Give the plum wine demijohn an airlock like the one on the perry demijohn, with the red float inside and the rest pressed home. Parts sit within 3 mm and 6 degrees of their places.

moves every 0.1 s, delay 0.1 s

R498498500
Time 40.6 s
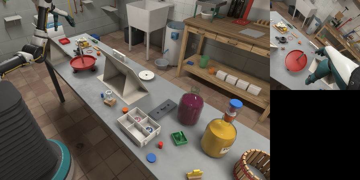C540 R378601537500600500568500573096t515488623i521606624m504606625r487607622l472604602e355612467

hold
R499499499i501500500r500489501l500498501
R499499499i502500500m501500500r500458494l502476507
Rm502500500r502437467l506446496
Rr503451448l507440468
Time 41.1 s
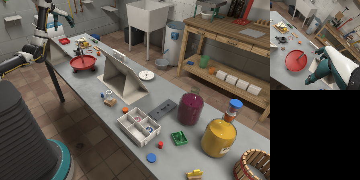C540 R378601537499600500568500573096t515488623i523605624m505606625r487574619l473587608e355612467

Ri501500500l505464455
Rl501491466
Rl500501485
Rt500501500i500499500m500499500r500501495
R505496500500502500500t500512501i500485501m500488500l500500497
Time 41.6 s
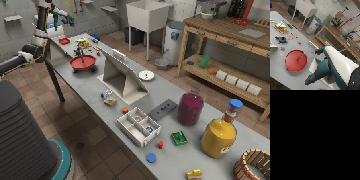C540 R378601537499600500568500573096t515488623i524605624m506606625r490539570l479539561e355612467

R514491500500505500500t500512501i500485501
R528492499500510500500t500514501i500488500m500488500
R539498496500514500500t500512500i500490500m500488500
R545503493500517500500t500506500i500495500m500488500
R545503490500519499500t500506500i500495500m501495500
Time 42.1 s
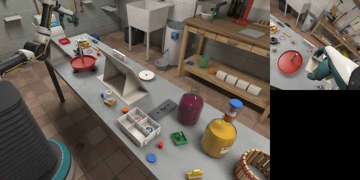C540 R391599537499600500578501562064t515507624i524585625m506587625r490540566l478539559e361607465

R542501487500519499500t500502500i500499500
R538499486500519499500t500510500i500495500m500498500r500500499l501501499
R537497484500519499500t500499500i500499500m500499500r500501500l501500500
R536496483500519499500t500507499i500495499m500495499r500500499l500500499
R536495481500519500500t500498500i500501500m500499500r500500501l500500501
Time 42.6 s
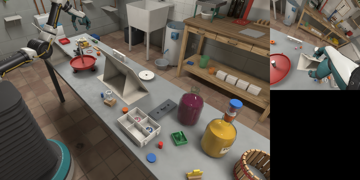C540 R412600530500600500594500534054t515512625i524581625m506583625r490540566l479539559e369602461

R536492479500519500500
R536490476500519499500
R536488473500519499500m500501500
R536486471500517499500
R536483469500515500500
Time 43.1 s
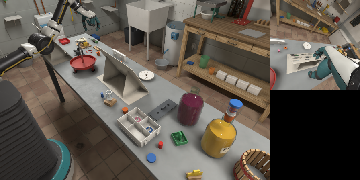C540 R431596518500600500600500501055t515512625i524582625m506582625r490540566l479539560e376593456

R532484470500511500500
R527485472
R519490477
R513494482
R507498489
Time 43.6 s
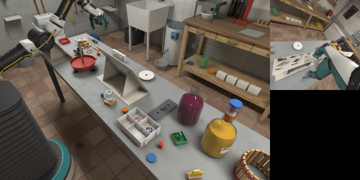C540 R445590506499600500599501489055t515512625i524582625m506582625r490540567l479539560e383583448

hold
hold
hold
hold
R498498499
R497497499
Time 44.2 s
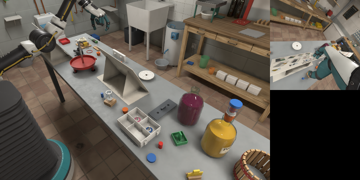C540 R447590503500600500599500489055t515512625i524582625m506582625r490540567l479539560e384585447

R496497499
R496497499
hold
hold
hold
B502503501
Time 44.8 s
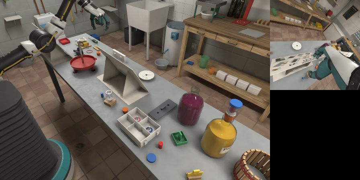C540 R446590503500600500599500489055t515512625i524582625m506582625r490540567l479539560e384585447

B506510502
B512518504
B517526506
B522533509
B526540510
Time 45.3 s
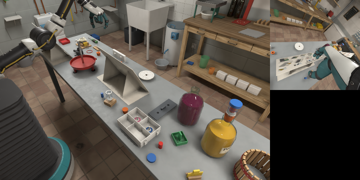C540 R444590509500600500600500490055t515512625i524582625m506582625r490540567l479539560e381585457

B529545511
B532550512
B535554513
B536557514
B536558514
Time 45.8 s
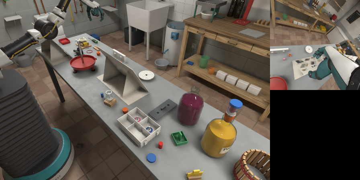C540 R431590548500600500600500495055t515512625i524582625m506582625r490540567l479539560e372585490

B537559514
B537557514
B535554514
B532550513
B530546511
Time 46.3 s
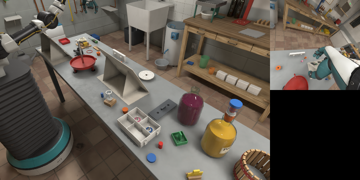C540 R414590592500600500600500500055t515512625i524582625m506582625r490540567l479539560e358585529

B526540510
B522534508
B517527506
B512519505
B507511503
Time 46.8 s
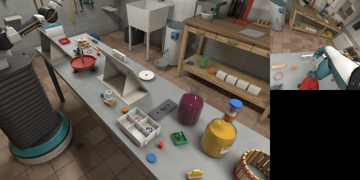C540 R401590620500600500600500503055t515512625i524582625m506582625r490540567l479539560e348585555

hold
hold
hold
hold
hold
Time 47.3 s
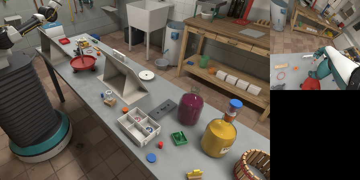C540 R400590622500600500600500504055t515512625i524582625m506582625r490540567l479539560e346585559

hold
hold
hold
hold
hold
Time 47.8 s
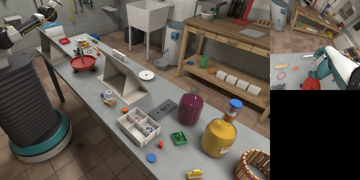C540 R399590623500600500600500504055t515512625i524582625m506582625r490540567l479539560e346585559

hold
R500511499
R502524499
R505539499
R506545499
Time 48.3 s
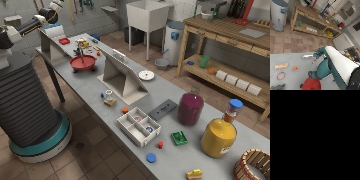C540 R400594622500600500600500504055t515512625i524582625m506582625r490540567l479539560e347591559

R506551499
R506552499
R506553498
R506553498500501500500
R507553497500503500500
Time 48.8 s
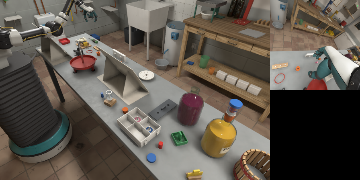C540 R404620622500600500600500504055t515512625i524582625m506582625r490540567l479539560e349613558

R507552497500504500500
R508552495500505500500
R508553494500506499500
R506553493500506499500
R503552493500504500500
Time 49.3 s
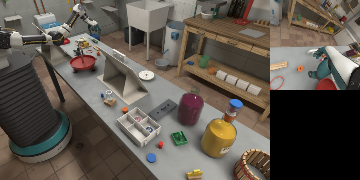C540 R409647620500600500600500497055t515512625i524582625m506582625r490540567l479539560e349628553

R501549494500502500500
R499544496
R498537498
R498530499
R498521500
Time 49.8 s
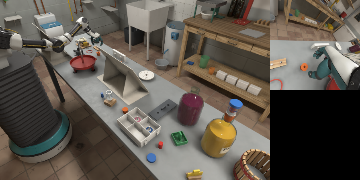C540 R410671618500600500600500493055t515512625i524582625m506582625r490540567l479539560e347639549

R499513500
R499506499
hold
hold
hold
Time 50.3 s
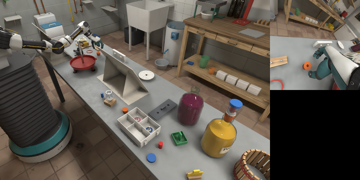C540 R410678618500600500600500493055t515512625i524582625m506582625r490540567l479539560e346641548

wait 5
R499498500
hold
hold
hold
R497508501
R497519502
R497527501
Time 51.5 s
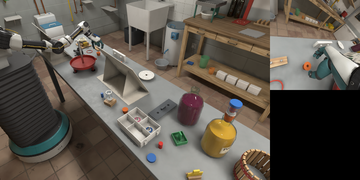C540 R410679619500600500600500493055t515512625i524582625m506582625r490540567l479539560e346641548

R498525500501500499500t500505500i500495500m500495500
R498519500
R498513500t500505500i500495500m500495500
R498506500t500504500i500495500m500495500
Rt500504500i500495500m500495500
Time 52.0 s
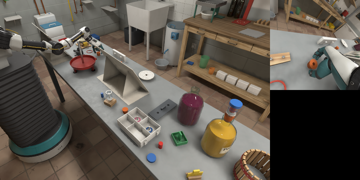C540 R410691619500600500600500493046t515516625i524577625m506577625r490540567l479539560e345643548

Rt500504500i500495500m500495500
Rt500504500i500495500m500495500
Rt500505500i500495500m500495500
Rt500505500i500495500m500495500
Rt500500499i500499500m500495500
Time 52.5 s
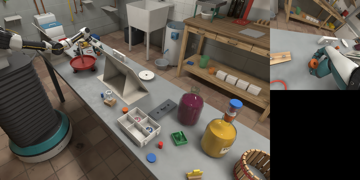C540 R409692619500600500600500493033t515522625i524570626m506570625r490540567l479539560e345643548

Rt500505499i500497499m500498499r500500499
Rt501515496i499493498m500495497r500500497l500500498
R499493499t501519496i499492498m500494497l501500497
R499483499r500500497
R499470499i499492498m500493498r500500497l501500497
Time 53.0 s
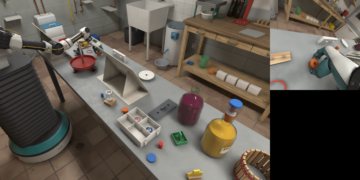C540 R409691619500600500600500493028t515524624i524567625m506567625r490540564l479539558e345643548

R499458500i499491498m499492498r500500497
R499449500t501517496r500500497l500500498
R498443500m500492497r500500497l500500498
R499441499500501501500t501518495l500500498
R501440499500503500500i498490497m500491497r500501497l500501498
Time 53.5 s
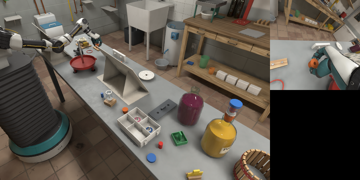C540 R409669619501600501600500493027t515525624i524567625m506567625r491540559l479539554e346640549

R505442494499505500500t502520495
R510445486499507500500l500501499
R515448479500507500500t502521494i498489497m500490496r499501499l500501499
R517449476500508500500
R516448476500508500500r499502499l500501499
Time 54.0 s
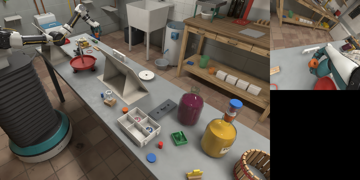C540 R415642613500600501599500483027t515525624i524567625m506567625r490541557l478541552e352627552

R516446476499508500500t502522494
R515447477499507500500
R514447478500506500500
R514448478500505500500
R514448477
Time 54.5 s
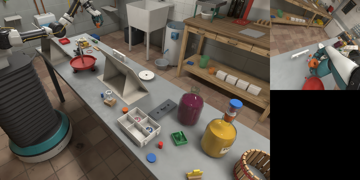C540 R423616602500600500596500471027t516525624i524567625m506567625r490543556l478542551e358610550

R512453479
R510458482
R508467485
R507475488
R504484492
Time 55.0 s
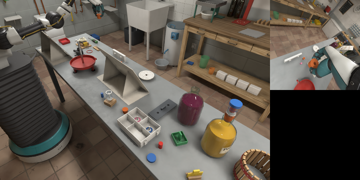C540 R429597593500600500595500470027t516525624i524567625m506567625r490543556l478542551e361592546

R501491496
hold
hold
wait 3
R497499499
hold
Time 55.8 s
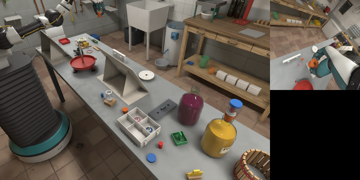C540 R430594592500600500595500470027t516525624i524567625m506567625r490543556l478542551e361588545

Rt501522494
R497498499
hold
hold
R498498499 B500499500
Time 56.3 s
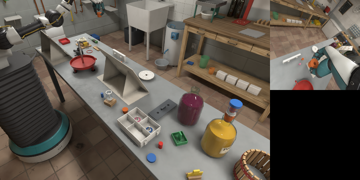C540 R430594592500600500595500470027t515525624i524567625m506567625r490543556l478542551e361588545

B499496500
B498493500
B497490500
B496488500
B495485500
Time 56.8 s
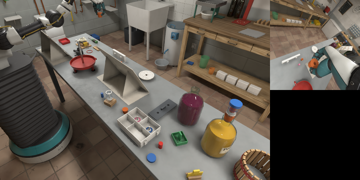C540 R431594590500600500595500470027t515525624i524567625m506567625r490543556l478542551e363588543

B495482500
B494479500
B493477500
B492475500
B491472500
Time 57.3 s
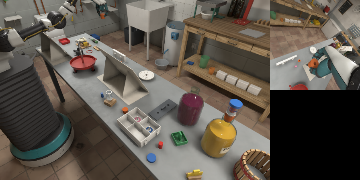C540 R439594581500600500595500470027t515525624i524567625m506567625r490543556l478542551e370588535

B491470500
B491468500
B490466500
B489463500
B488461500
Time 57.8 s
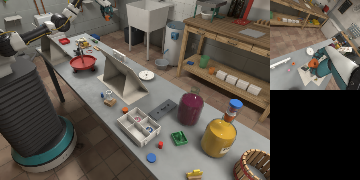C540 R450594568500600500595500470027t515525624i524567625m506567625r490543556l478542551e381588521

B487459500
B487458500
B487457500
B487455500
B486453501
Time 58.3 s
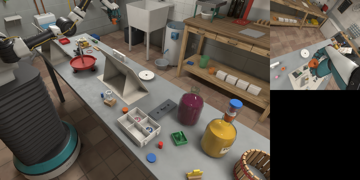C540 R464594549500600500595500470027t515525624i524567625m506567625r490543556l478542551e396588503

B485451501
B485451500
B485450500
B485449500
B485449500
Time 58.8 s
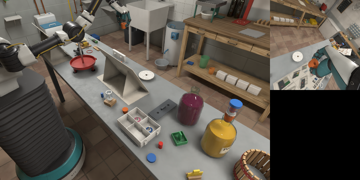C540 R482594528500600500595500470027t515525624i524567625m506567625r490543556l478542551e413588482

B484448500
B484448500
B484448500
B484448500
B484448500
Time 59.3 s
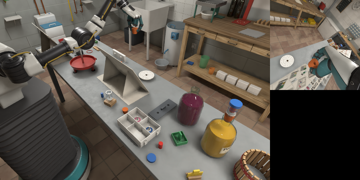C540 R500594505500600500595500470027t515525624i524567625m506567625r490543556l478542551e431588459

B485448500
B485449500
B485449500
B485450500
B485451501
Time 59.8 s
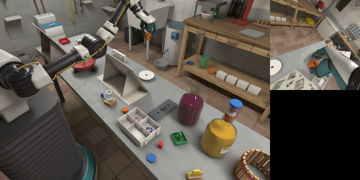C540 R519594483500600500595500470027t515525624i524567625m506567625r490543556l478542551e450588436

B485452501
B486453500
B486454500
B487456500
B487458500
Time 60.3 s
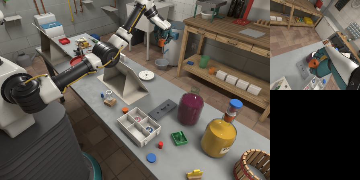C540 R536594462500600500595500470027t515525624i524567625m506567625r490543556l478542551e467588415

B488459500
Rt500522494 B488461500
B489463500
B490466500
B490467500
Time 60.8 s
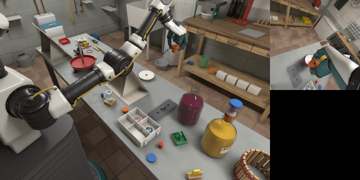C540 R550594444500600500595500470027t514525624i524567625m506567625r490543556l478542551e481588398

B491469500
B492472500
B492475500
B492477500
B494479500
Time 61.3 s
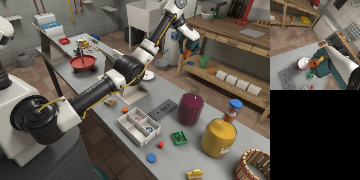C540 R561594431500600500595500470027t514525624i524567625m506567625r490543556l478542551e492588385

B495482500
Rt502522494i499488497 B495485500
B496488500
B497490500
B498493500
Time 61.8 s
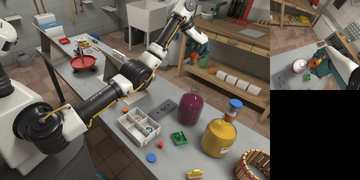C540 R567594423500600500595500470027t514525624i524566625m506567625r490543556l478542551e498588377

B499495500
hold
Rt503522494
hold
hold
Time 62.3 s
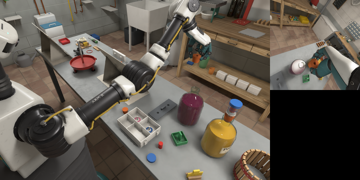C540 R568594422500600500595500470027t514525624i524566625m506567625r490543556l478542551e500588375

hold
hold
hold
hold
R499498498
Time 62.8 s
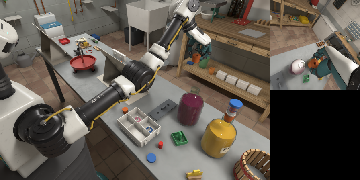C540 R568594422500600500595500470027t515525624i524566625m506567625r490543556l478542551e500588375

R504497493
R510498488
R513514487500502500500
R513532490500505500500t503522493
R509547495500507500500
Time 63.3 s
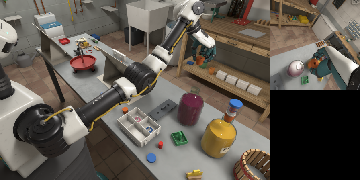C540 R573598418500600500595500468027t515525624i524566625m506567625r490543556l478542551e502589373

R505549498500508500500
R501547498500506500500
R499541498500504499500
R498535499
R498529500
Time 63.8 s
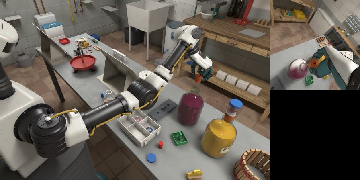C540 R576621417500600500591500459027t516525624i525567626m506567625r490543556l478542551e504607372

R498520499
R498513499
hold
R498500500
hold
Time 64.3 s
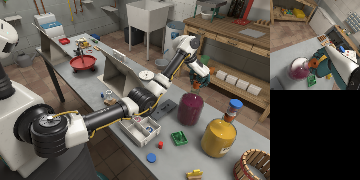C540 R576630417500600500591500459027t516525624i525567626m506567625r490543556l478542551e504615370

hold
hold
Ri497487496m499491497
hold
R498498499
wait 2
R499499500
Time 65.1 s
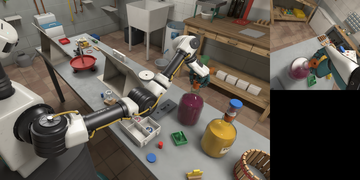C540 R576630417500600500591500459027t516525624i523567626m505567625r490543556l478542551e504615370

R499501501501500499500
R499503501
R499504501501500499500
R499504501
R499504500500500499500
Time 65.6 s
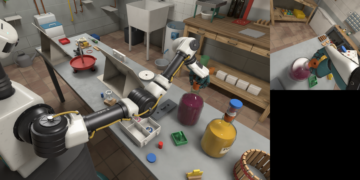C540 R576632418501600501591499459027t516525624i523567626m505567625r490543556l478542551e504616370

R498504500
R498504499t501521494m501491497
R498504500
R498504499
R498505499
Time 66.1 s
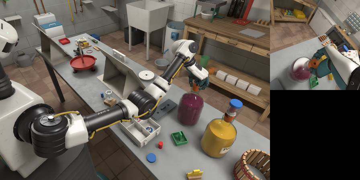C540 R576634418502600501591499459027t516525624i523567625m506567625r490543556l478542551e503618370

R498506499
R499508499
R499507499
hold
hold
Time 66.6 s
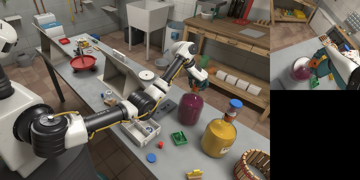C540 R576636418502600501591498459027t516525624i523567625m506567625r490543556l478542551e503619369

R498501499t500511498i499494499m500496499
R498498499t500499500i500499500m500499500
R498497499499500502500t500498500i500502500m500502500
R498496499499500503500t500497500i500504500m500504500
R497490500t500491500i500512500m500511500r500499502l500499501
R495485501t499487500i500515500m500514500r501497503l501497503
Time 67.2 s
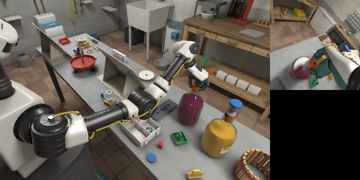C540 R576636418500600500591500459032t516522624i524569626m506569625r490543556l478542551e504618370

R490483504t499491500i500510500m500510500r500498506l501498505
R485485506t499497500i500503500m500504500r500499504
R482490507r500500503l500500502
R482495506r500500502l500500502
R486501505r500500502
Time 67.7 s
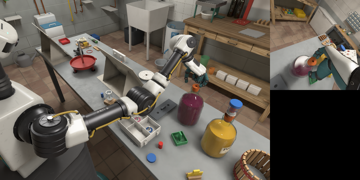C540 R572630420499600500591501459056t515511624i524582626m506582625r490540562l479539556e502616372

R490504503r500500502l500500502
R495506501r500500502
R497505500r500500502l501500502
R498506500
R498508500
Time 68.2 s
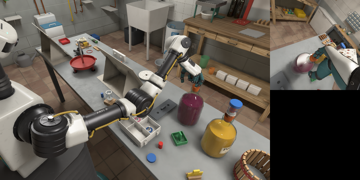C540 R568631422500600501591500459056t515511624i524582626m506582625r490540565l478539559e501619373

R498510499
R498512499i500499500
R498512499
hold
Rm500501502
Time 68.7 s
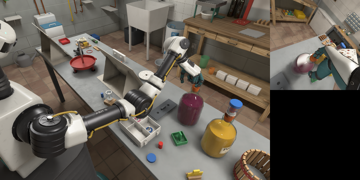C540 R568632422502600501591498459055t515511624i524582625m507582624r490540566l479539560e500621373

hold
Rm499501502
hold
hold
R497505499
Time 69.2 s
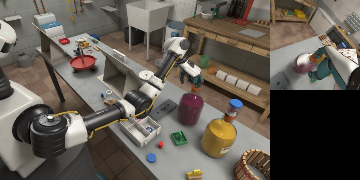C540 R568633422502600500591498459055t515511624i524582625m506581625r490540566l479539560e500621373

R498494499m500502501
R497480501i500500499
R493464507500496501500
R487456515500492500500i500501500m500500499
R480467521500489500500i500500501m500499499
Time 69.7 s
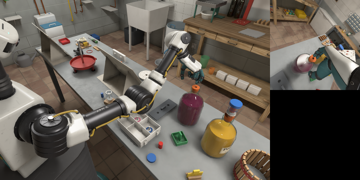C540 R567625424500600500593500462056t515511624i524582625m506583626r490540566l479539560e500616375

R476483524500489500500
R480500519500492500500
R486508512500496500500
R492508504500498500500
R496502501
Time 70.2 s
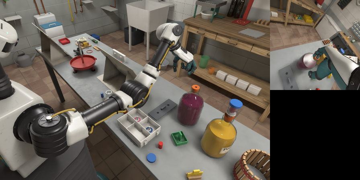C540 R559621433500600499597500475055t515511624i524582626m506582625r490540566l479539560e496613380

hold
hold
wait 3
R499498500
hold
hold
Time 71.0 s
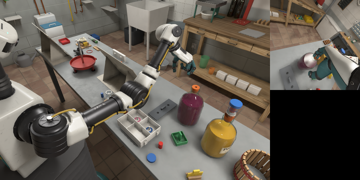C540 R559622433500600500597500475055t515511624i524582626m506582625r490540566l479539560e496614380

hold
R498496499
R498491499e500493498
R498484499501500499500e499484497
R498477499e498475496
R497473498e497468496
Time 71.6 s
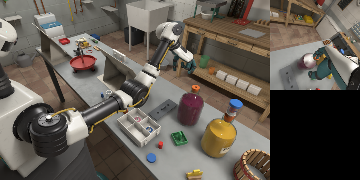C540 R559619433500600500597500475055t515511624i524582626m506582625r490540566l479539560e496611379

R498471499e498465497
R499471500e498464498
R499474500e498467497
R498475500e498469497
R498475500e498469497
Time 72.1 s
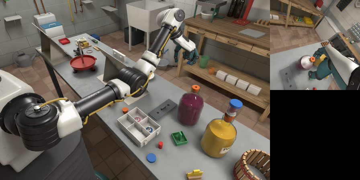C540 R559605433500600500597500475055t515511624i524582626m506582625r490540566l479539560e494595378

R498474499e498468497
R498476499e499469497
R498475500500500500500e499469498
R498475500e499469498
R498475500e499471498
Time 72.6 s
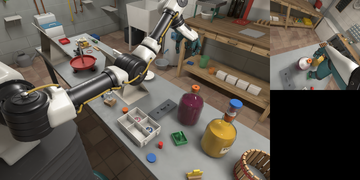C540 R559594433500600500597500475055t515511624i524582626m506582625r490540566l479539560e493580377

R498476500e499471498
R498476500e500472498
R498477499e500473498
R498481499e500478498
R498489499
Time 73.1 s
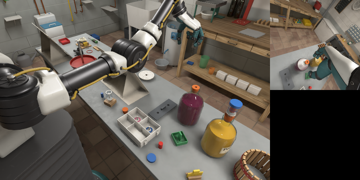C540 R559581433500600500597500475055t515511624i524582626m506582625r490540566l479539560e492566377

hold
hold
hold
hold
hold
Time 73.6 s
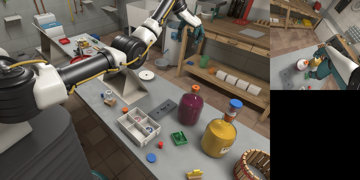C540 R559580433500600500597500475055t515511624i524582626m506582625r490540566l479539560e492564376

R498496500
B498500505
B493501517
B487501534
B481502549
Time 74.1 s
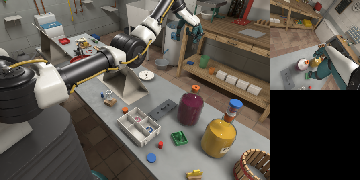C540 R556579436500600500597500477055t515511624i524582626m506582625r490540566l479539560e491564378

B476502559
B473502566
B473502568
B475502564
B477502557
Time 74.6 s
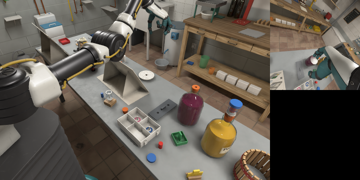C540 R523579458500600500600500499055t515511624i524582626m506582625r490540566l479539560e473564388

B482501545
B489501530
hold
hold
R499499501
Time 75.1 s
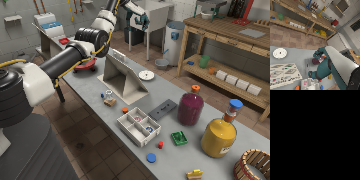C540 R501579469500600500599500514055t515511624i524582626m506582625r490540566l479539560e461563392

hold
R497496497500500500500
hold
hold
hold
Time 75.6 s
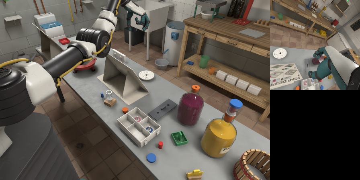C540 R501579469500600500599500513055t515511624i524582626m506582625r490540566l479539560e461563392

hold
R489506499
R478514499
R467525499
R462530498500499500500
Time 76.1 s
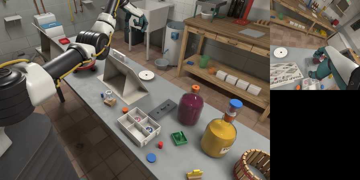C540 R498582469500600500599500513055t515511624i524582626m506582625r490540566l479539560e459567392

R460536496500498500500
R460537494500498500500
R460538492500498500500
R460538490500498500500
R461539488499498500500
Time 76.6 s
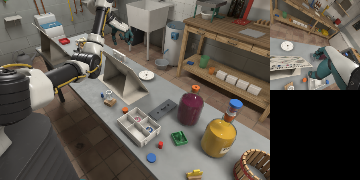C540 R479600468500600501599500516055t515511624i524582626m506582625r490540566l479539560e449588390

R463539485499498500500
R465540483500497500500
R469542480500497500500
R475545479500498500500
R481547479500498500500
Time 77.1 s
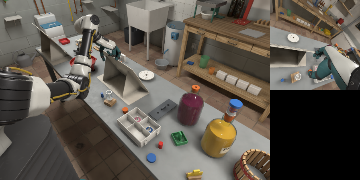C540 R462620461500600500598500520055t515511624i524582626m506582625r490540566l479539560e436608382

R487550482500498500500
R492551485499498500500
R495550490499498500500
R497546494500498500500
R499539497
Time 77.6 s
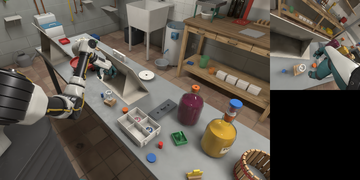C540 R456646453500600500597500524055t515511624i524582626m506582625r490540566l479539560e430622369

R499531498
R499522499
R499515499
R499507499
hold
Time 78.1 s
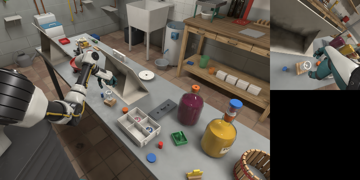C540 R456660452500600500597500525055t515511624i524582626m506582625r490540566l479539560e430625365

hold
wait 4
R500506500
R500515501
R500522501
R499522501
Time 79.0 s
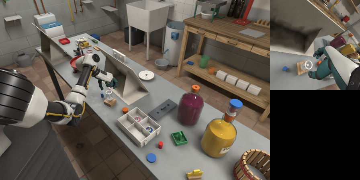C540 R456665453500600500597500525055t515511624i524582626m506582625r490540566l479539560e430626364

R499520500
R499517500t500505500i500495500m500495500
R499513499
R498508499t500505500i500495500m500495500
R498504499t500504500i500494500m500495500
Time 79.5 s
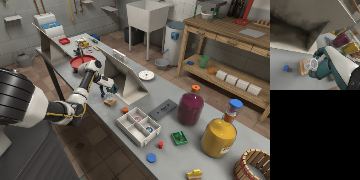C540 R456675453500600500597500524048t515515624i524578626m506578625r490540566l479539560e431626364

Rt500504500i500494500m500495500
Rt500504500i500494500m500495500
R499498500t500504500i500494500m500495500
Rt500504500i500494500m500495500
Rt500500499i500498500m500495500
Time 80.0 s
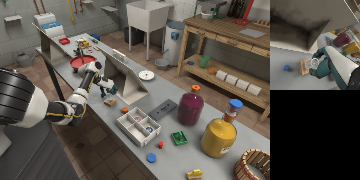C540 R456676453500600500597500525036t515520625i524570626m506572625r490540566l479539560e431626364

Rm500495500
Rt500506499i500495499m500499499
Rt501517497i499491498m500496498r500500498l500500498
R499497499t502522496i499489497m500494497r500500497
R499488499t502520496m500493497r500500497l501500497
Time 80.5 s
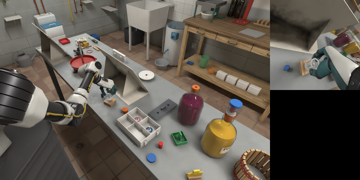C540 R456676453500600500597500525031t515521624i524567626m506567625r490540565l479539559e431626364

R499477499i498488497m500492497r500500497
R499462500t502519495r500500497l501500497
R499451499t502520495r500500497
R499442500t503521495i498488496m500491497r500500497l500500498
R499440500t503523494i498486496m500490497r500501497l500500498
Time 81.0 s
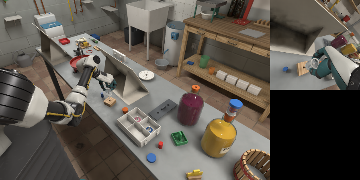C540 R456664453500600500597500525030t515522624i524567626m506567625r490540560l479539555e430625365

R498439504t503526493i498485495m500489496
R497439508500499500500l500501498
R497440513r499501499
R499441517499498500500r499501499l500501499
R502443521499498500500
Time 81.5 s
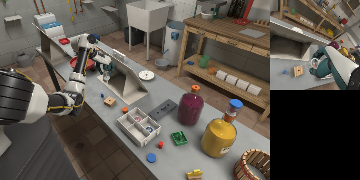C540 R456634456500600501597500525029t514522624i525566626m507567625r490541557l479540552e430618374

R506444523500498500500t504526492r500501499l500501499
R512446525500498500500
R519449525500497500500
R528454525
R536461523501498500500
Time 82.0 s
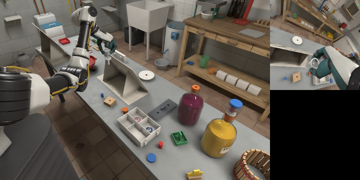C540 R461608468500600499596501529029t515523624i525567626m507567625r490542556l478541551e437597388

R544470519
R549479514501498500500
R547489508
R541498504
R530505501
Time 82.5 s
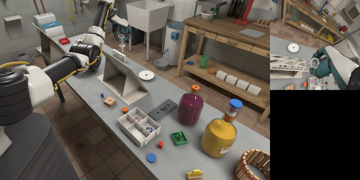C540 R482595477499600499595501532029t515523624i525567626m507567625r490542556l478541551e452577393

R520508500
R509506499
hold
hold
hold
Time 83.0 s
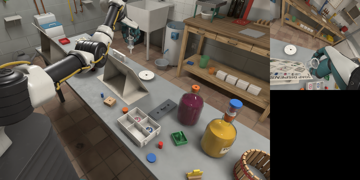C540 R492598478499600500595501532029t515523624i525567626m507567625r490542556l478541551e457574392

B500499499
B501495491
Rt505526492i496484495r500501499 B503487477
B505477461
R504499498500500500500 B507468447
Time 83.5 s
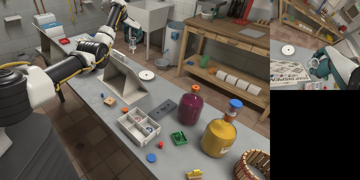C540 R498598474500600500596500529029t516523624i525567626m507567625r490542556l478541551e462575389

B508462437
B508460432
Rt501526492i498484495 B507460432
B507462436
B506468445
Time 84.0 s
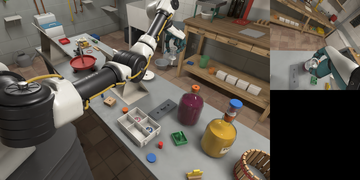C540 R553599442500600500600501506029t517522624i524567626m506566625r490543556l478541551e496575368

B505475456
B504484471
B502493487
hold
hold
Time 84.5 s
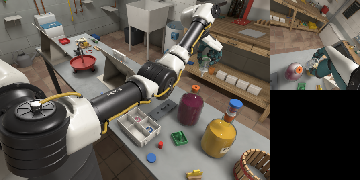C540 R579598416500600500600500492029t517522624i524567626m506566625r490543556l478541551e512575352

hold
Rt501526492
hold
hold
hold
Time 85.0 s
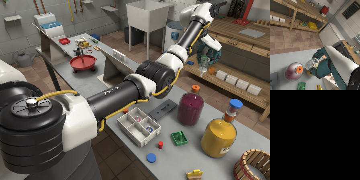C540 R578598417500600500600500492029t516522624i524567626m506566625r490543556l478541551e512575352

hold
R494499504
R493502507500499500500
R495513505500496500500
R498525501500494500500
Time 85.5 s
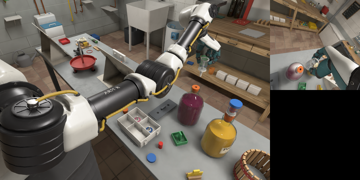C540 R577599419500600500600500493029t516522624i524567626m506567625r490543556l478541551e512574353

R499529499500495500500
R499524499
R498517499
R497511500
R497504500
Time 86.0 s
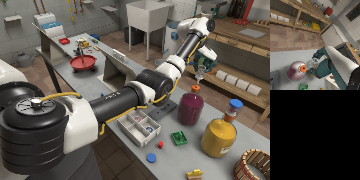C540 R577611419500600500600500499029t516522624i524567626m506567625r490543556l478541551e511582351

hold
R499498499
hold
hold
Rt501526492
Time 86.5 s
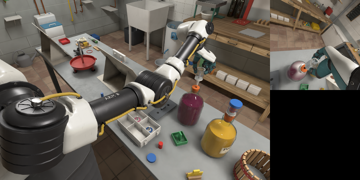C540 R577613419500600500600500499029t516522624i524567626m506567625r490543556l478541551e511582351

hold
hold
R497499499
R496501497502500499500
R496503496
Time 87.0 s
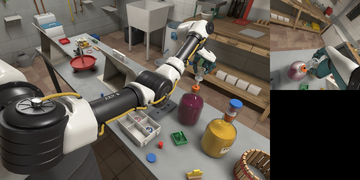C540 R577612419500600500600500499029t514523624i524567626m506567625r490543556l478541551e511583351

R497503496502500500500
R497502497
R497504498
R498504499
R498504500
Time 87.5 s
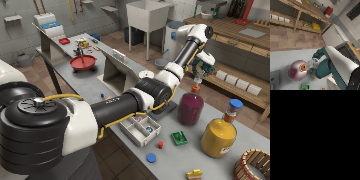C540 R576615418500600503600500499029t514523624i524567626m506567625r490543556l478541551e511588349

R498504500
R498504500
R498504499
R498504499
R498504500
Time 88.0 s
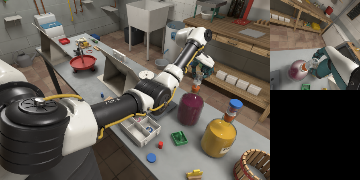C540 R576618418500600502600500499029t514523624i524567626m506567625r490543556l478541551e510589348

R498504500
R498503500
R498502499t503526493
R498501499
R499501499
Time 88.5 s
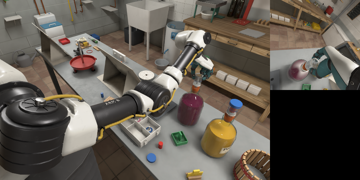C540 R576621418500600502600500499029t514523624i524567626m506567625r490543556l478541551e510590348

R499502499
hold
R499503499
R499504499
R498505499
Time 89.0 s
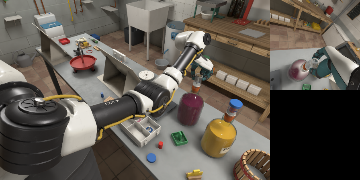C540 R576621418500600503600500499029t514522624i524566626m506566624r490543556l478541551e510590348

hold
R499499500500500500500t504526492m499491497
hold
R499499499
hold
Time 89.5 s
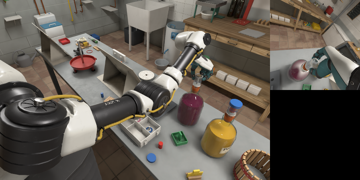C540 R576621418500600503600500499029t514522624i524566626m505566624r490543556l478541551e510590348

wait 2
Rt504525493
R498498499t502512498i499493498m500496499
R498497500t500499500i500501500m500501500
R498496500t500498500i500502500m500502500
R498494500t500496500i500504500m500504500
R498486500t500490500i500513500m500512500r500498502l500499501
R498475500t500489500i499514500m500513501r500499503l500499503
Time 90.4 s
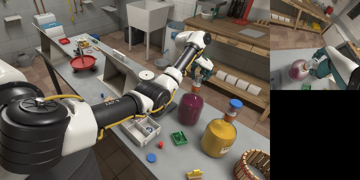C540 R576621418500600503600500499035t515519624i524570626m505569625r490543556l478541551e510590348

R495463500t500494500i499509500r500498507l501498507
R490460499t501499500m501503500
R474477497499502500500l500500503
R457500494499503500500m501500500r500500502l500500502
R447519492499504500500t500501500r500500502
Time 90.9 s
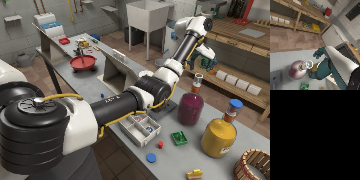C540 R573607418501600503600500498056t515511624i523582626m506582625r490540563l479539557e510587350

R448525489499505500500r500500502
R451529486499507501500r500500502l500500501
R453531483499507501500
R456533480499507500500
R459535477499507500500t500505500i500496500m500495500
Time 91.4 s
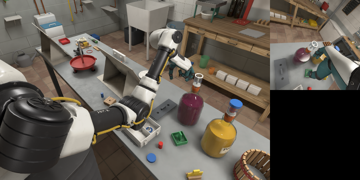C540 R548619412500600503599500489055t515511624i523582626m507582626r490540566l478539559e493609348

R463537473499507501500
R467538470499508501500t500505500i500495500m500495500
R473538467499508500500t500502500i500498500m500498500
R478538465498507500500t500509499i500495499m500495499r500500499l501500499
R484539462498506500500t500503499i500497499m500498499r499500500l501500500
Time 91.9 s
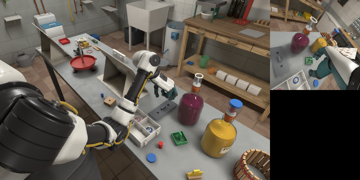C540 R532637399500600502597500476045t515517624i523577626m506576626r490540566l478539559e475626338

R490539461499506500500t500499500i500499500m500501500r500500501
R497539460499506500500r500500501
R502538461500505500500
R506537464500504500500
R508535470
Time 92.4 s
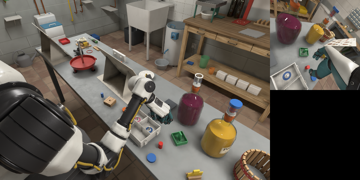C540 R528658380500600500594500466042t515518624i523575626m506576625r490540566l479539559e469636319

R507533479
R504529489
R501522497
R499516500
R499508501
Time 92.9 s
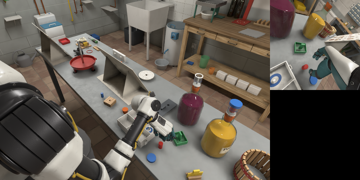C540 R531674370500600500594500465042t515518624i523575626m506576625r490540566l479539559e471639306

hold
hold
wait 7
R499498501
hold
hold
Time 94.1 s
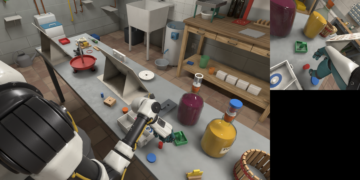C540 R531676371500600500594500465042t515518624i523575626m506576625r490540566l479539559e471639306

hold
R498510501
R498520501499500501500
R498526501
R499524501t500505500i500495500m500495500
R498520501
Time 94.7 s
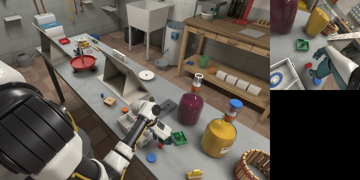C540 R530682371499600499594500465042t515518624i523575626m506576625r490540566l479539559e470639307

R498514500t500505500i500494500m500495500
R499507500t500504500i500494500m500495500
Rt500504500i500494500m500495500
Rt500504500i500494500m500495500
Rt500504500i500494500m500495500
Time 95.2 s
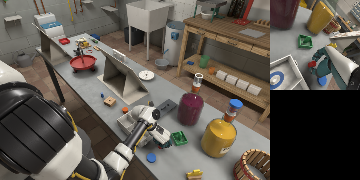C540 R530689371499600499594501465028t515524624i523567626m506568625r490540566l479539559e470639307

Rt500504500i500494500m500495500
Rt499504500i500494500m500495500
Rt499500500i500499500m500495500
Rt500503499i500497499m500499499
Rt501509497i499496498m500498498r500500498l500500498
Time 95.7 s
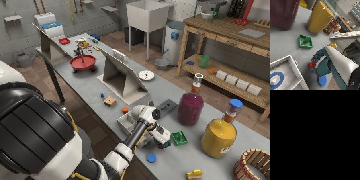C540 R530689371499600500594500465018t515527625i524559626m507561626r490540566l479539559e470639306

Rt501508498i500497499m500499499r500500497
Rt501506499r500500497l500500497
R499494500r500500497
R499485500i499496499m500497499r500500497l500501498
R499472500l500501498
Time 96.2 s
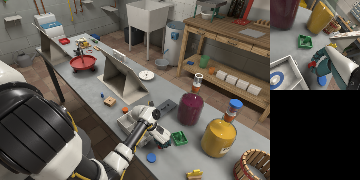C540 R530689371499600500594500465017t515529624i524560626m507562625r490540563l479539556e470639306

R499460500r500501498
R499451501t501506499l500501499
R499446502t502507499l500501499
R498447511t502508498i499496498r500501498l500501499
R495454526m499497498l501500499
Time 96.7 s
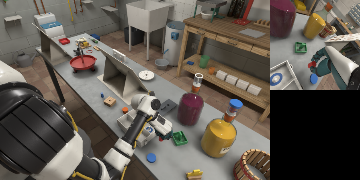C540 R530669371500600500594500465016t515529625i524559626m507561625r490541560l478541554e472639308

R495458539500499500500l501500499
R497462544499497500500i499495499r500501499
R501462544500495499500
R504461543500494500500
R508460540500493500500
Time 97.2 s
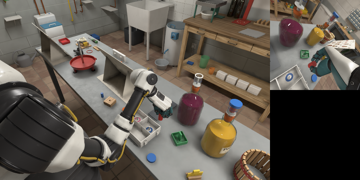C540 R530649388500600499595500468016t516529624i524560626m506561625r490542558l479541553e471632329

R513459538500492500500
R517459536501491499500
R521458534501491499500
R524459529501492500500t500507498l500500499
R528459526501493500500
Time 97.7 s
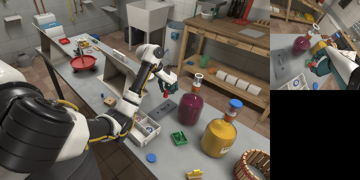C540 R537630407500600499598500481016t516529624i524560626m506561625r490542558l479541553e482617345

R533460522501494500500
R537460518500495499500
R540462513501496499500
R543464509
R544469505
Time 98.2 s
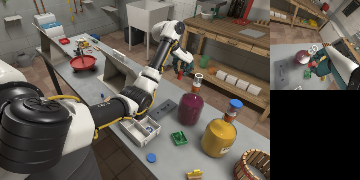C540 R555611418500600499600500491016t515529624i524559626m506561625r490542558l479541552e499597353

R544472501
R537483498
R525497497
R513509497
R504513499
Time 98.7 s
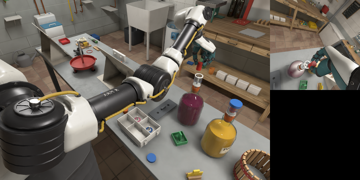C540 R575601419500600500600500492016t515529624i524559626m506561625r490542558l479541552e510578353

R500510500m501498500
hold
hold
hold
hold
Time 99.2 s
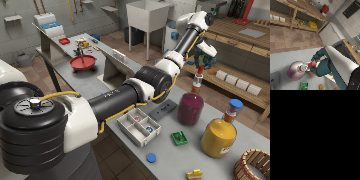C540 R576605419500600500600500492016t515529624i524559626m507562625r490542558l479541552e511579352

R498498499
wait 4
R497497499
hold
hold
R498498499
hold
hold
R498501499
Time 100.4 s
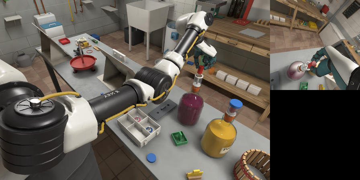C540 R576605418500600500600500492016t515529624i524559626m507562625r490542558l479541552e511580352

R499504499501500498500
R499507499
R499507499501500498500
R498507500
R498507500
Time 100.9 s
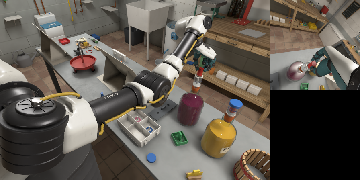C540 R576608418502600501600498492016t515529624i524559626m507562625r490542558l479541552e510583351

R498507500
R498508499
R498507499
R498505499t501505499
R498503500t500502500i500499500m500499500
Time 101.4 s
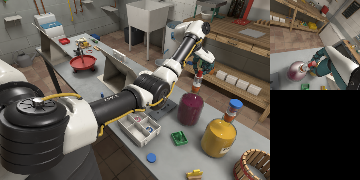C540 R576613418503600502600498492016t515529624i524559626m507562625r490542558l479541552e510586351

R498502500t500499500i500501500m500501500
Rt500499500i500502500m500502500
R498500499i500500499m500501500
Rt500498500i500502500m500502500
Rt500497500i500503500m500503500
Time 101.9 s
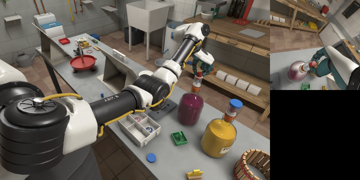C540 R576614418503600502600498492019t515528624i524561626m507563626r490542558l479541552e509586350

Ri500504500m500504500
Ri500507500m500504500r500500503l500499502
R498497500i500505500r500500504l500498505
Rt500497500i500507500m499505500r499500504
R498496500t500496500r500497504l500500503
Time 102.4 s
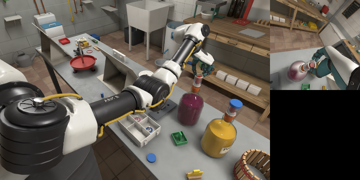C540 R576615418503600502600498492028t515525624i524568626m507568626r490542560l478540554e509586350

Rr500498504l500500503
Rr500499503
hold
Rr500500501
Rl501500501
hold
R498496499t500489500i500511500m500512500
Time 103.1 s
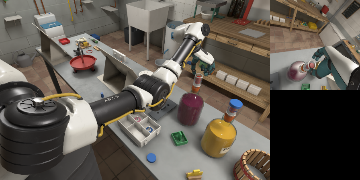C540 R576614418503600502600498492036t515521624i524573626m506572626r490540566l479539560e509586351

R498492499t500487500i500513500m500513500
R504491498
R514494495
R521498493
R525501493
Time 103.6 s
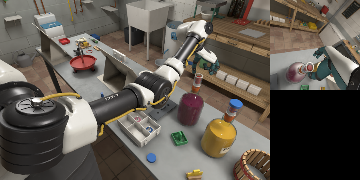C540 R580612417503600501600498492062t515508624i524585626m506585626r490540566l479539560e511584350

R519502495
R509504497
R500505499
R497504499
hold
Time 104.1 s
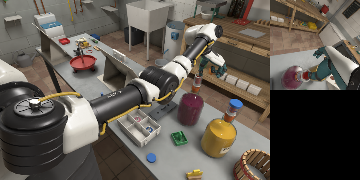C540 R586615416502600501600498492062t515508624i524586626m506585626r490540566l479539560e514577349

R498499499
hold
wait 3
R498499499
hold
R498500499
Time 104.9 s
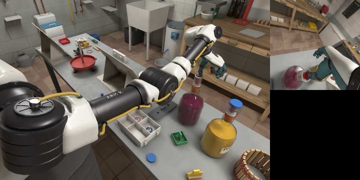C540 R586616416503600502600498492062t515508624i524586626m506585626r490540566l479539560e514578349

hold
R498500499
hold
hold
R498499500
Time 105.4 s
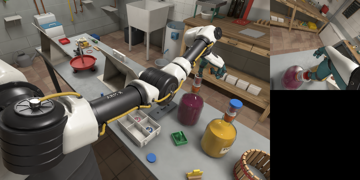C540 R586616416503600502600498492062t515508624i524586626m506585626r490540566l479539560e514578349

hold
R498499499
R498498499
Rt501500500
hold
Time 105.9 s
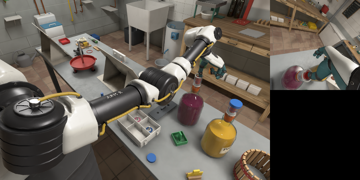C540 R587617416502600502600498492062t515508624i524586626m506585626r490540566l479539560e514578349

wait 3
R497498500
R497498501
R498498501
R498498501
R498498502
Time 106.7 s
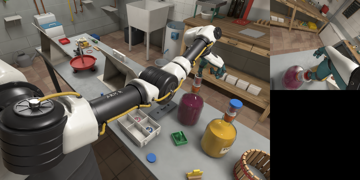C540 R586617416502600502600498492062t515508624i524586626m506585626r490540566l479539560e514577349

R498498502
R498498502
R498498501
R498498501
R498498501
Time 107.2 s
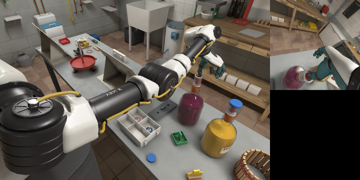C540 R586617417502600502600498492062t515508624i524586626m506585626r490540566l479539560e514575350

R498496500t499500501
R498494499t499500500
hold
hold
hold
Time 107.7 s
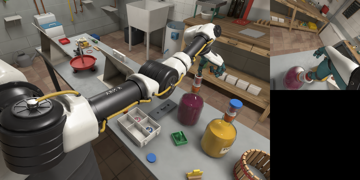C540 R586616418502600502600498492062t515508624i524586626m506585626r490540566l479539560e514573351

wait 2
R498493498
R496488497
R488488498
R479493500
R473496502
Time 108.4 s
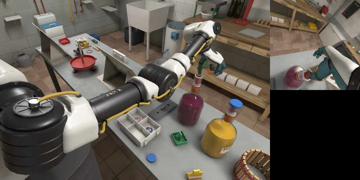C540 R584613417503600502600497492062t515508624i524586626m506585626r490540566l479539560e514576350

R473498501
R481498500
hold
R498498500
hold
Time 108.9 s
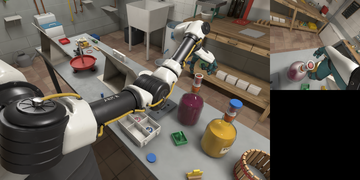C540 R576612418503600502600497492062t515508624i524586626m506585626r490540566l479539560e510586350

hold
hold
hold
R498497499
R500497499
R508498497
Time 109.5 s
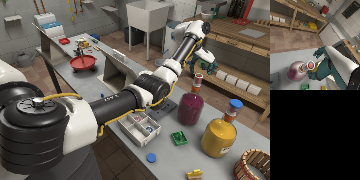C540 R576612418503600502600498492062t515508624i524586626m506585626r490540566l479539560e510585351

R518498495
R524500493
R523502493
R514504496t501500500
R504504498
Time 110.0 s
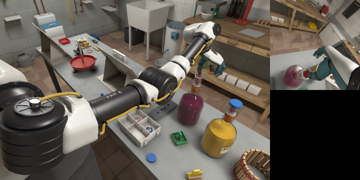C540 R586613416502600501600498492062t515508624i524586626m506585626r490540566l479539560e514578350

R498504500
R497503500
hold
hold
hold
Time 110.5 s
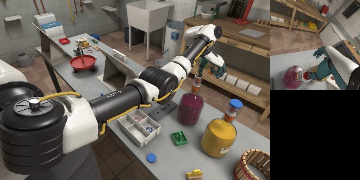C540 R586616416503600502600498492062t515508624i524586626m506585626r490540566l479539560e514578349

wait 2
R498499499
hold
R498500499
hold
R498500499
hold
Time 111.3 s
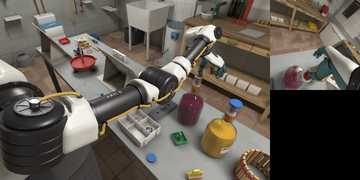C540 R587616416503600502600498492062t515508624i524586626m506585626r490540566l479539560e514578349

hold
R498499499
hold
R498500499
R498498499
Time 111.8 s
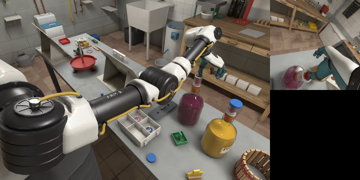C540 R587617416503600502600498492062t515508624i524586626m506585626r490540566l479539560e514578349

Rt499500500
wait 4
R498498500
R498498501
hold
R498498502
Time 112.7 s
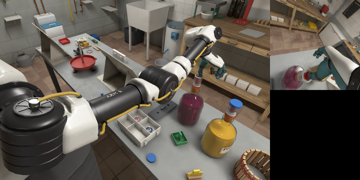C540 R587617416502600501600498492062t514508624i524586626m506585626r490540566l479539560e514577349

R498498502t501500501
R498498502
R499498501t501500500
R499499501
R499498501
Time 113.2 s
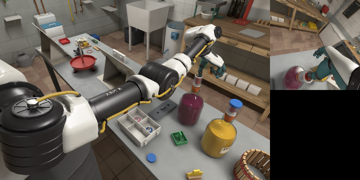C540 R587616417502600502600498492062t515508625i524586626m506585626r490540566l479539560e514574350

R498498501
R498496501
R498494500
hold
hold
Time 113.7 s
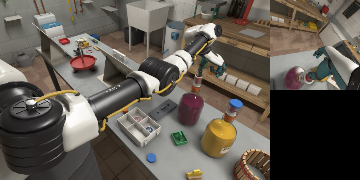C540 R587616418502600502600498492062t515508624i524586626m506585626r490540566l479539560e514571351

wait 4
R498498498
hold
hold
hold
R497493497
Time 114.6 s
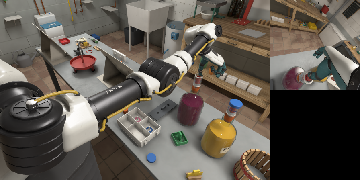C540 R587616418503600502600498492062t515508624i524586626m506585626r490540566l479539560e514571351

R495488497
R487488498
R478492500
R471497501
R472498501
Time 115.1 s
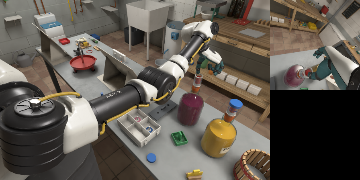C540 R582612418503600502600497492062t515508624i524586626m506585626r490540566l479539560e513579350

R481499500
R492498499
hold
hold
hold
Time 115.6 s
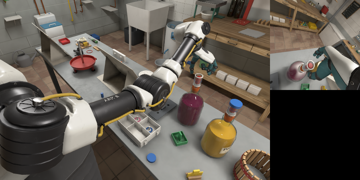C540 R576612418503600502600498492062t515508624i524586626m506585626r490540566l479539560e510586350

hold
hold
hold
R498498500
R499498501
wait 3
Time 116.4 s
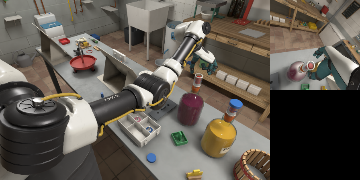C540 R576612418503600502600498492062t515508624i524586626m506585626r490540566l479539560e510585351

R508498497
R518498495
R525499493
R523501494
R514504496
R505505498
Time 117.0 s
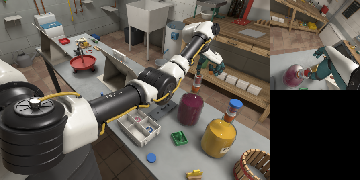C540 R585613416502600501600498492062t515508624i524586626m506585626r490540566l479539560e514578350

R498505499
R497503499
hold
hold
hold
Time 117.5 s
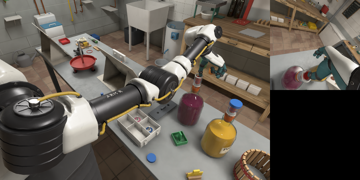C540 R587616416503600502600498492062t515508624i524586626m506585626r490540566l479539560e514577349

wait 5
R498499499
hold
hold
R498499499
hold
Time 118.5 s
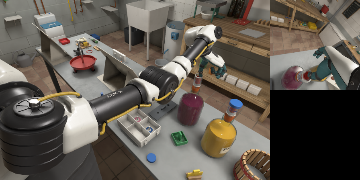C540 R587616416503600502600498492062t515508624i524586626m506585626r490540566l479539560e514577349

R498500499
hold
hold
R498499499
hold
R498500499
R498498499
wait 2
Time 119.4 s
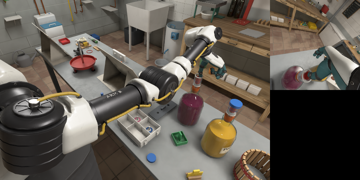C540 R587617416502600502600498492062t515508624i524586626m506585626r490540566l479539560e514577349

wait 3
R497498500
R497498501t499501500
R498498502
hold
R498498502
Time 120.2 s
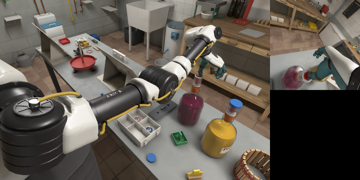C540 R587617416502600502600498492062t514508624i524586626m506585626r490540566l479539560e514577350

Rt501500500
R498498501
R499498501
R498498502
R498498502
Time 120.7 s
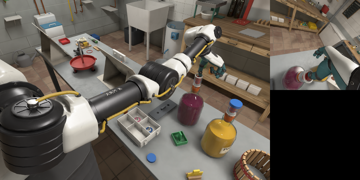C540 R587617417502600502600498492062t515508624i524586626m506585626r490540566l479539560e514574350

R498496500
R498494499
hold
hold
hold
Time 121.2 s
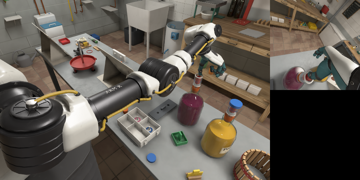C540 R587616418503600502600498492062t515508624i524586626m506585626r490540566l479539560e514571351

R498484499
R497473498
R492475495
R485490489
R481500486
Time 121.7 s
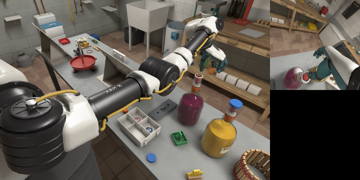C540 R586609418503600502600497492062t515508624i524586626m506585626r490540566l479539560e514572351

R481501486
R477505483
R469513478
R462521472
R459525470499499501500
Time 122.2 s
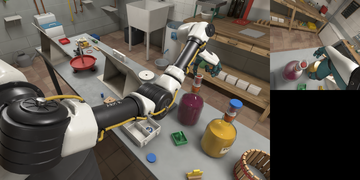C540 R576611410503600502600497492062t515508624i524586626m506585626r490540566l479539560e511594345

R459527468
R459529468499499501500
R459530468499498501500
R460531468
R461531468499498501500t500499500m500501500
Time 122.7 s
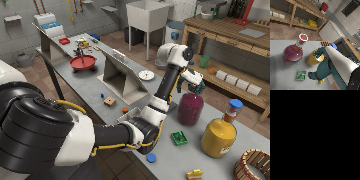C540 R556625394503600502600498494062t515508624i524586626m506585626r490540566l479539560e501618330

R462532468
R462533468499499502500
R463534467499499502500
R465534468499498501500
R466535467
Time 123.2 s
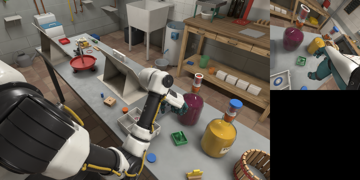C540 R538642378501600501600499496063t515508624i524586626m506586626r490540566l479539560e487633312

R467535468
R469537467500499501500
R472538468
R477539470
R483538475
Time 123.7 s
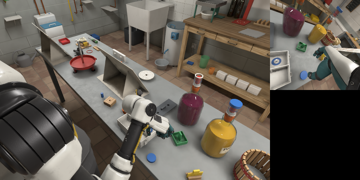C540 R522661362500600501600500498063t515508624i524586626m506586626r490540566l479539560e471640290

R490535484
R496529492
R499522498
R499514500
R499507501
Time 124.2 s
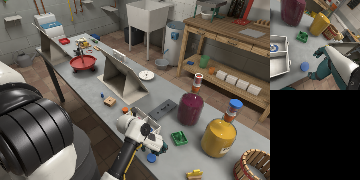C540 R518677354500600501600500498063t515508624i524586626m506586626r490540566l479539560e463640279

hold
hold
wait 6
R501499502
hold
hold
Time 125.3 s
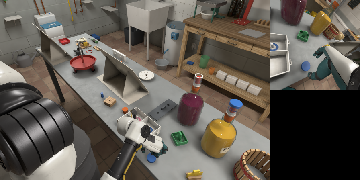C540 R518679354500600501600500498063t515508624i524586626m506586626r490540566l479539560e463640279

hold
R499508502499500500500
R499517503
R499524503
R499525503
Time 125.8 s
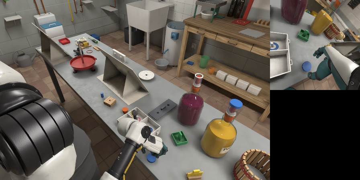C540 R518682355500600500600500498063t515508624i524586626m506586626r490540566l479539560e462640280

R499523502
R499519502t500505500i500496500m500495500
R500514501
R500510501t500505500i500496500m500495500
R500505501t500504500i500495500m500495500
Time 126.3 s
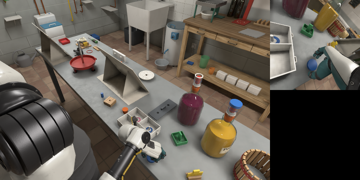C540 R518693356500600500600500498056t515511624i524583626m506582626r490540566l479539560e460640281

R499501501t500504500i500495500m500495500
Rt500504500i500494500m500494500
Rt500504500i500494500m500494500
Rt500504500i500494500m500494500
Rt500499500i500494500m500499500
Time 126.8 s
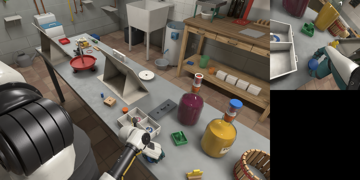C540 R518695356500600500600500498043t515516624i524575626m506574626r490540566l479539560e460641282

Ri500494500
Rt500507499i499496499m500496498
Rt501521496i499493498m500490497r500500497l500500498
R499494500t501519497i499494498m500492498
R499485500t502521496i499492498m500490497r500500497l501500497
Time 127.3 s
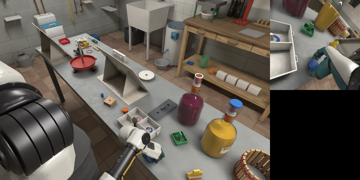C540 R518695356500600500600500498039t515517624i524570626m506572625r490540565l479539559e460641282

R500472501t502523495i498490497m500488496r500500497
R500461501t502525494i498488497m500487496r500500497l501501497
R500451502r500500497
R499446503t502529492i498487496m500486495r500500497l500500498
R499447513t502532491i498485496m500484495r500501497l500500498
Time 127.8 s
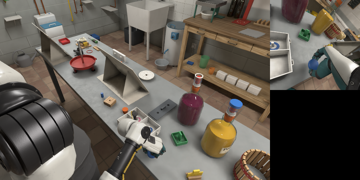C540 R518681356500600500600500498037t515518624i524569625m506572625r490540561l479540555e462640281

R500453527t503534490i498484496m499483494l500500498
R503458539r500501498l500501498
R506460544
R509461543r499501499l500501499
R512461542
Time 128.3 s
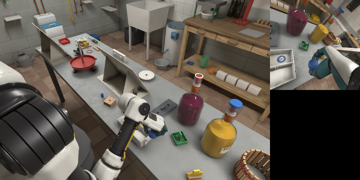C540 R519658369500600500600500498037t515519624i524569625m505572625r490541557l479541552e464641300

R515461540
R517461539500501499500r500501499l500501499
R520461537
R522461536500502499500
R526461535
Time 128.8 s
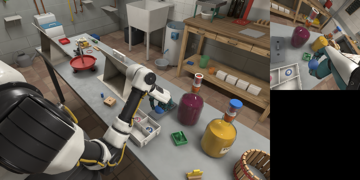C540 R528639389500600499600500497036t515519624i524569625m505572625r490542556l478542551e473633326

R528462533501501500500
R531462530501501500500
R533463528501502500500
R535464526
R537465524
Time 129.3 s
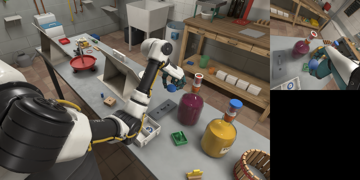C540 R543621405500600499600500494036t515519624i524569625m505572625r490542556l478542551e490616343

R540465522501501499500
R542467520
R544470518501501499500t502533489r500501500
R543474514
R536484509501501500500
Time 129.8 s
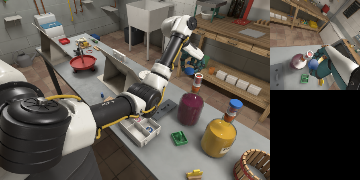C540 R564605416500600499600500493036t515519624i524569625m505572625r490543556l478542551e505592351

R526498505
R514509502
R505513501
R500510500
R498504500500500499500
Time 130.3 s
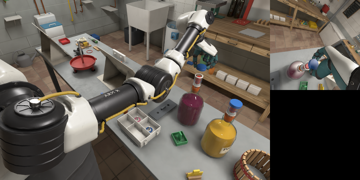C540 R576605418499600500600501492036t515519624i524569625m505572625r490543556l478542551e511579352

hold
R498498500
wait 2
R498498499
Rt501533490i498484495
hold
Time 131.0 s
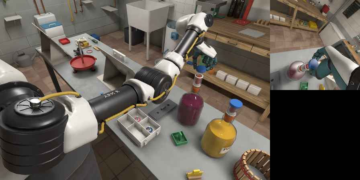C540 R576607418500600500600500492036t515519624i524569625m505572625r490543556l478542551e511580352

hold
hold
hold
R497497498
hold
hold
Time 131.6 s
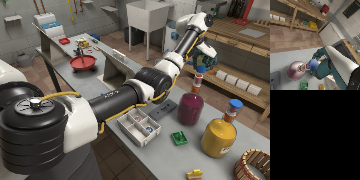C540 R576606418500600500600500492036t514519624i524569625m505572625r490543556l478542551e511580352

hold
Rt503532491i498485496
R498500500499500500500t502530491i498486496m501484494
R498503501t502529492i498487496m501485495
R498504501498500500500t502528493i498488497
R498504501498500499500t502527493m500486495
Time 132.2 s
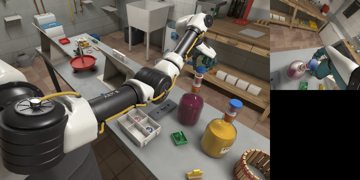C540 R576608418500600499600500492037t514519624i524569625m506572625r490543556l478542551e510580352

R498504501498500499500
R499504501498500499500
R499504501498500500500t503528492m499485495
R499504501498500500500t503529492i498487496
R499505500t503530492m499484495
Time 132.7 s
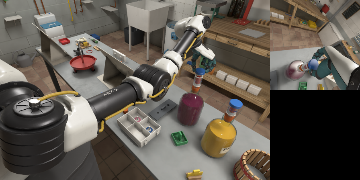C540 R576611419500600495600499492037t514519624i524569625m506572625r490543556l478542551e510578353

R499504500499500499500t503531491i498486496
R498504499m500484494
R498504499
R498504499
R498503499
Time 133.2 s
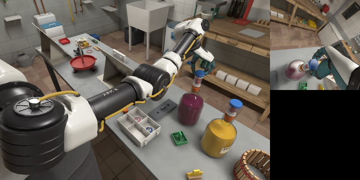C540 R576614419501600494600499492037t515519624i524569625m506572625r490543556l478542551e509578354

R498503499
R498502499
R498502499
R498502499
R498501499
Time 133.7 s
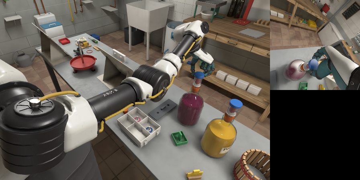C540 R576616419501600494600499492037t515519624i524569625m506572625r490543556l478542551e509579354

R498501499
R498501499
R498501499
R498502499
R498503499
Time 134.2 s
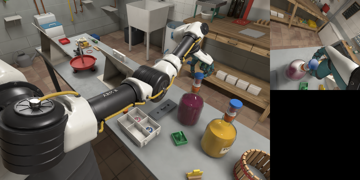C540 R576617419501600494600498492037t515519624i524569625m506572625r490543556l478542551e509579353

R498503499
R498504499
R498505499
R498506499
R498506499t503532491
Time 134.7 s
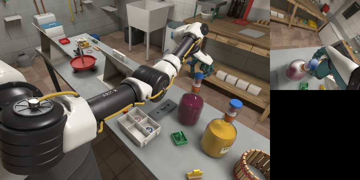C540 R576617419501600494600498492036t515519624i523569625m506572625r490543556l478542551e509579353

R498507499m500484495
Ri499486496
hold
hold
R498501499
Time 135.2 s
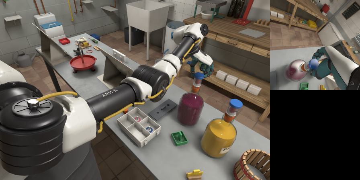C540 R576618419502600495600498492036t515519624i524568625m506571625r490543556l478542551e509579354

R498496499t502524494i498490497m500488496
R498495499t500508499i499496499m500496499
R498495499t500499500i500501500m500501500
R498494499t500498500i500503500m500503500
R498493499t500496500i500505500m500505500
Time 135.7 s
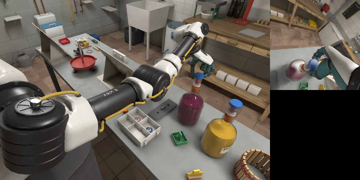C540 R577617419501600494600499492040t515516624i524570625m506573625r490543556l478542551e509579354

R498487499t500489500i500516500m500514500r500498504l500498504
R498479499i500514500m500511500r500499503l500499503
R497468499t500495500r500498506l501498505
R494461497t500501500i499502500m500501500r500499504l500500503
R486462492t500502500r500500504l500500503
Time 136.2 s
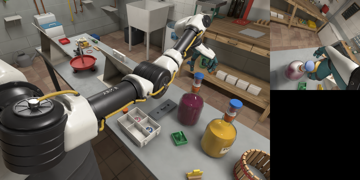C540 R576608419501600494600498492064t515506624i524586625m506586625r490541561l478540555e510576354

R478468486r500500502l500500502
R474478483r500500502
R475485484r500500502l501500501
R479491488r500500502l501500501
R484494491r500499501
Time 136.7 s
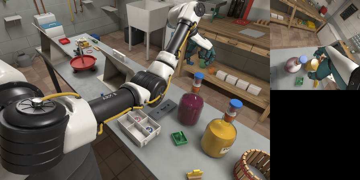C540 R567596413501600495600498492062t515508624i524586625m506586625r490541565l479540558e507584353

R491496495l500499501
hold
R498498499
hold
hold
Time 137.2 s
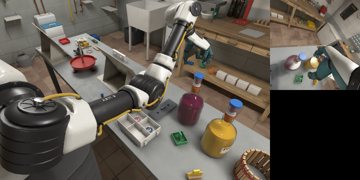C540 R564595411501600494600499492062t515508624i524586625m506586625r490540566l478539559e506587353

hold
hold
hold
hold
hold
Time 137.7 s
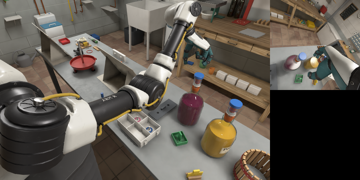C540 R564595411501600494600499492062t515508624i524586625m506586625r490540566l478539559e506588353

done
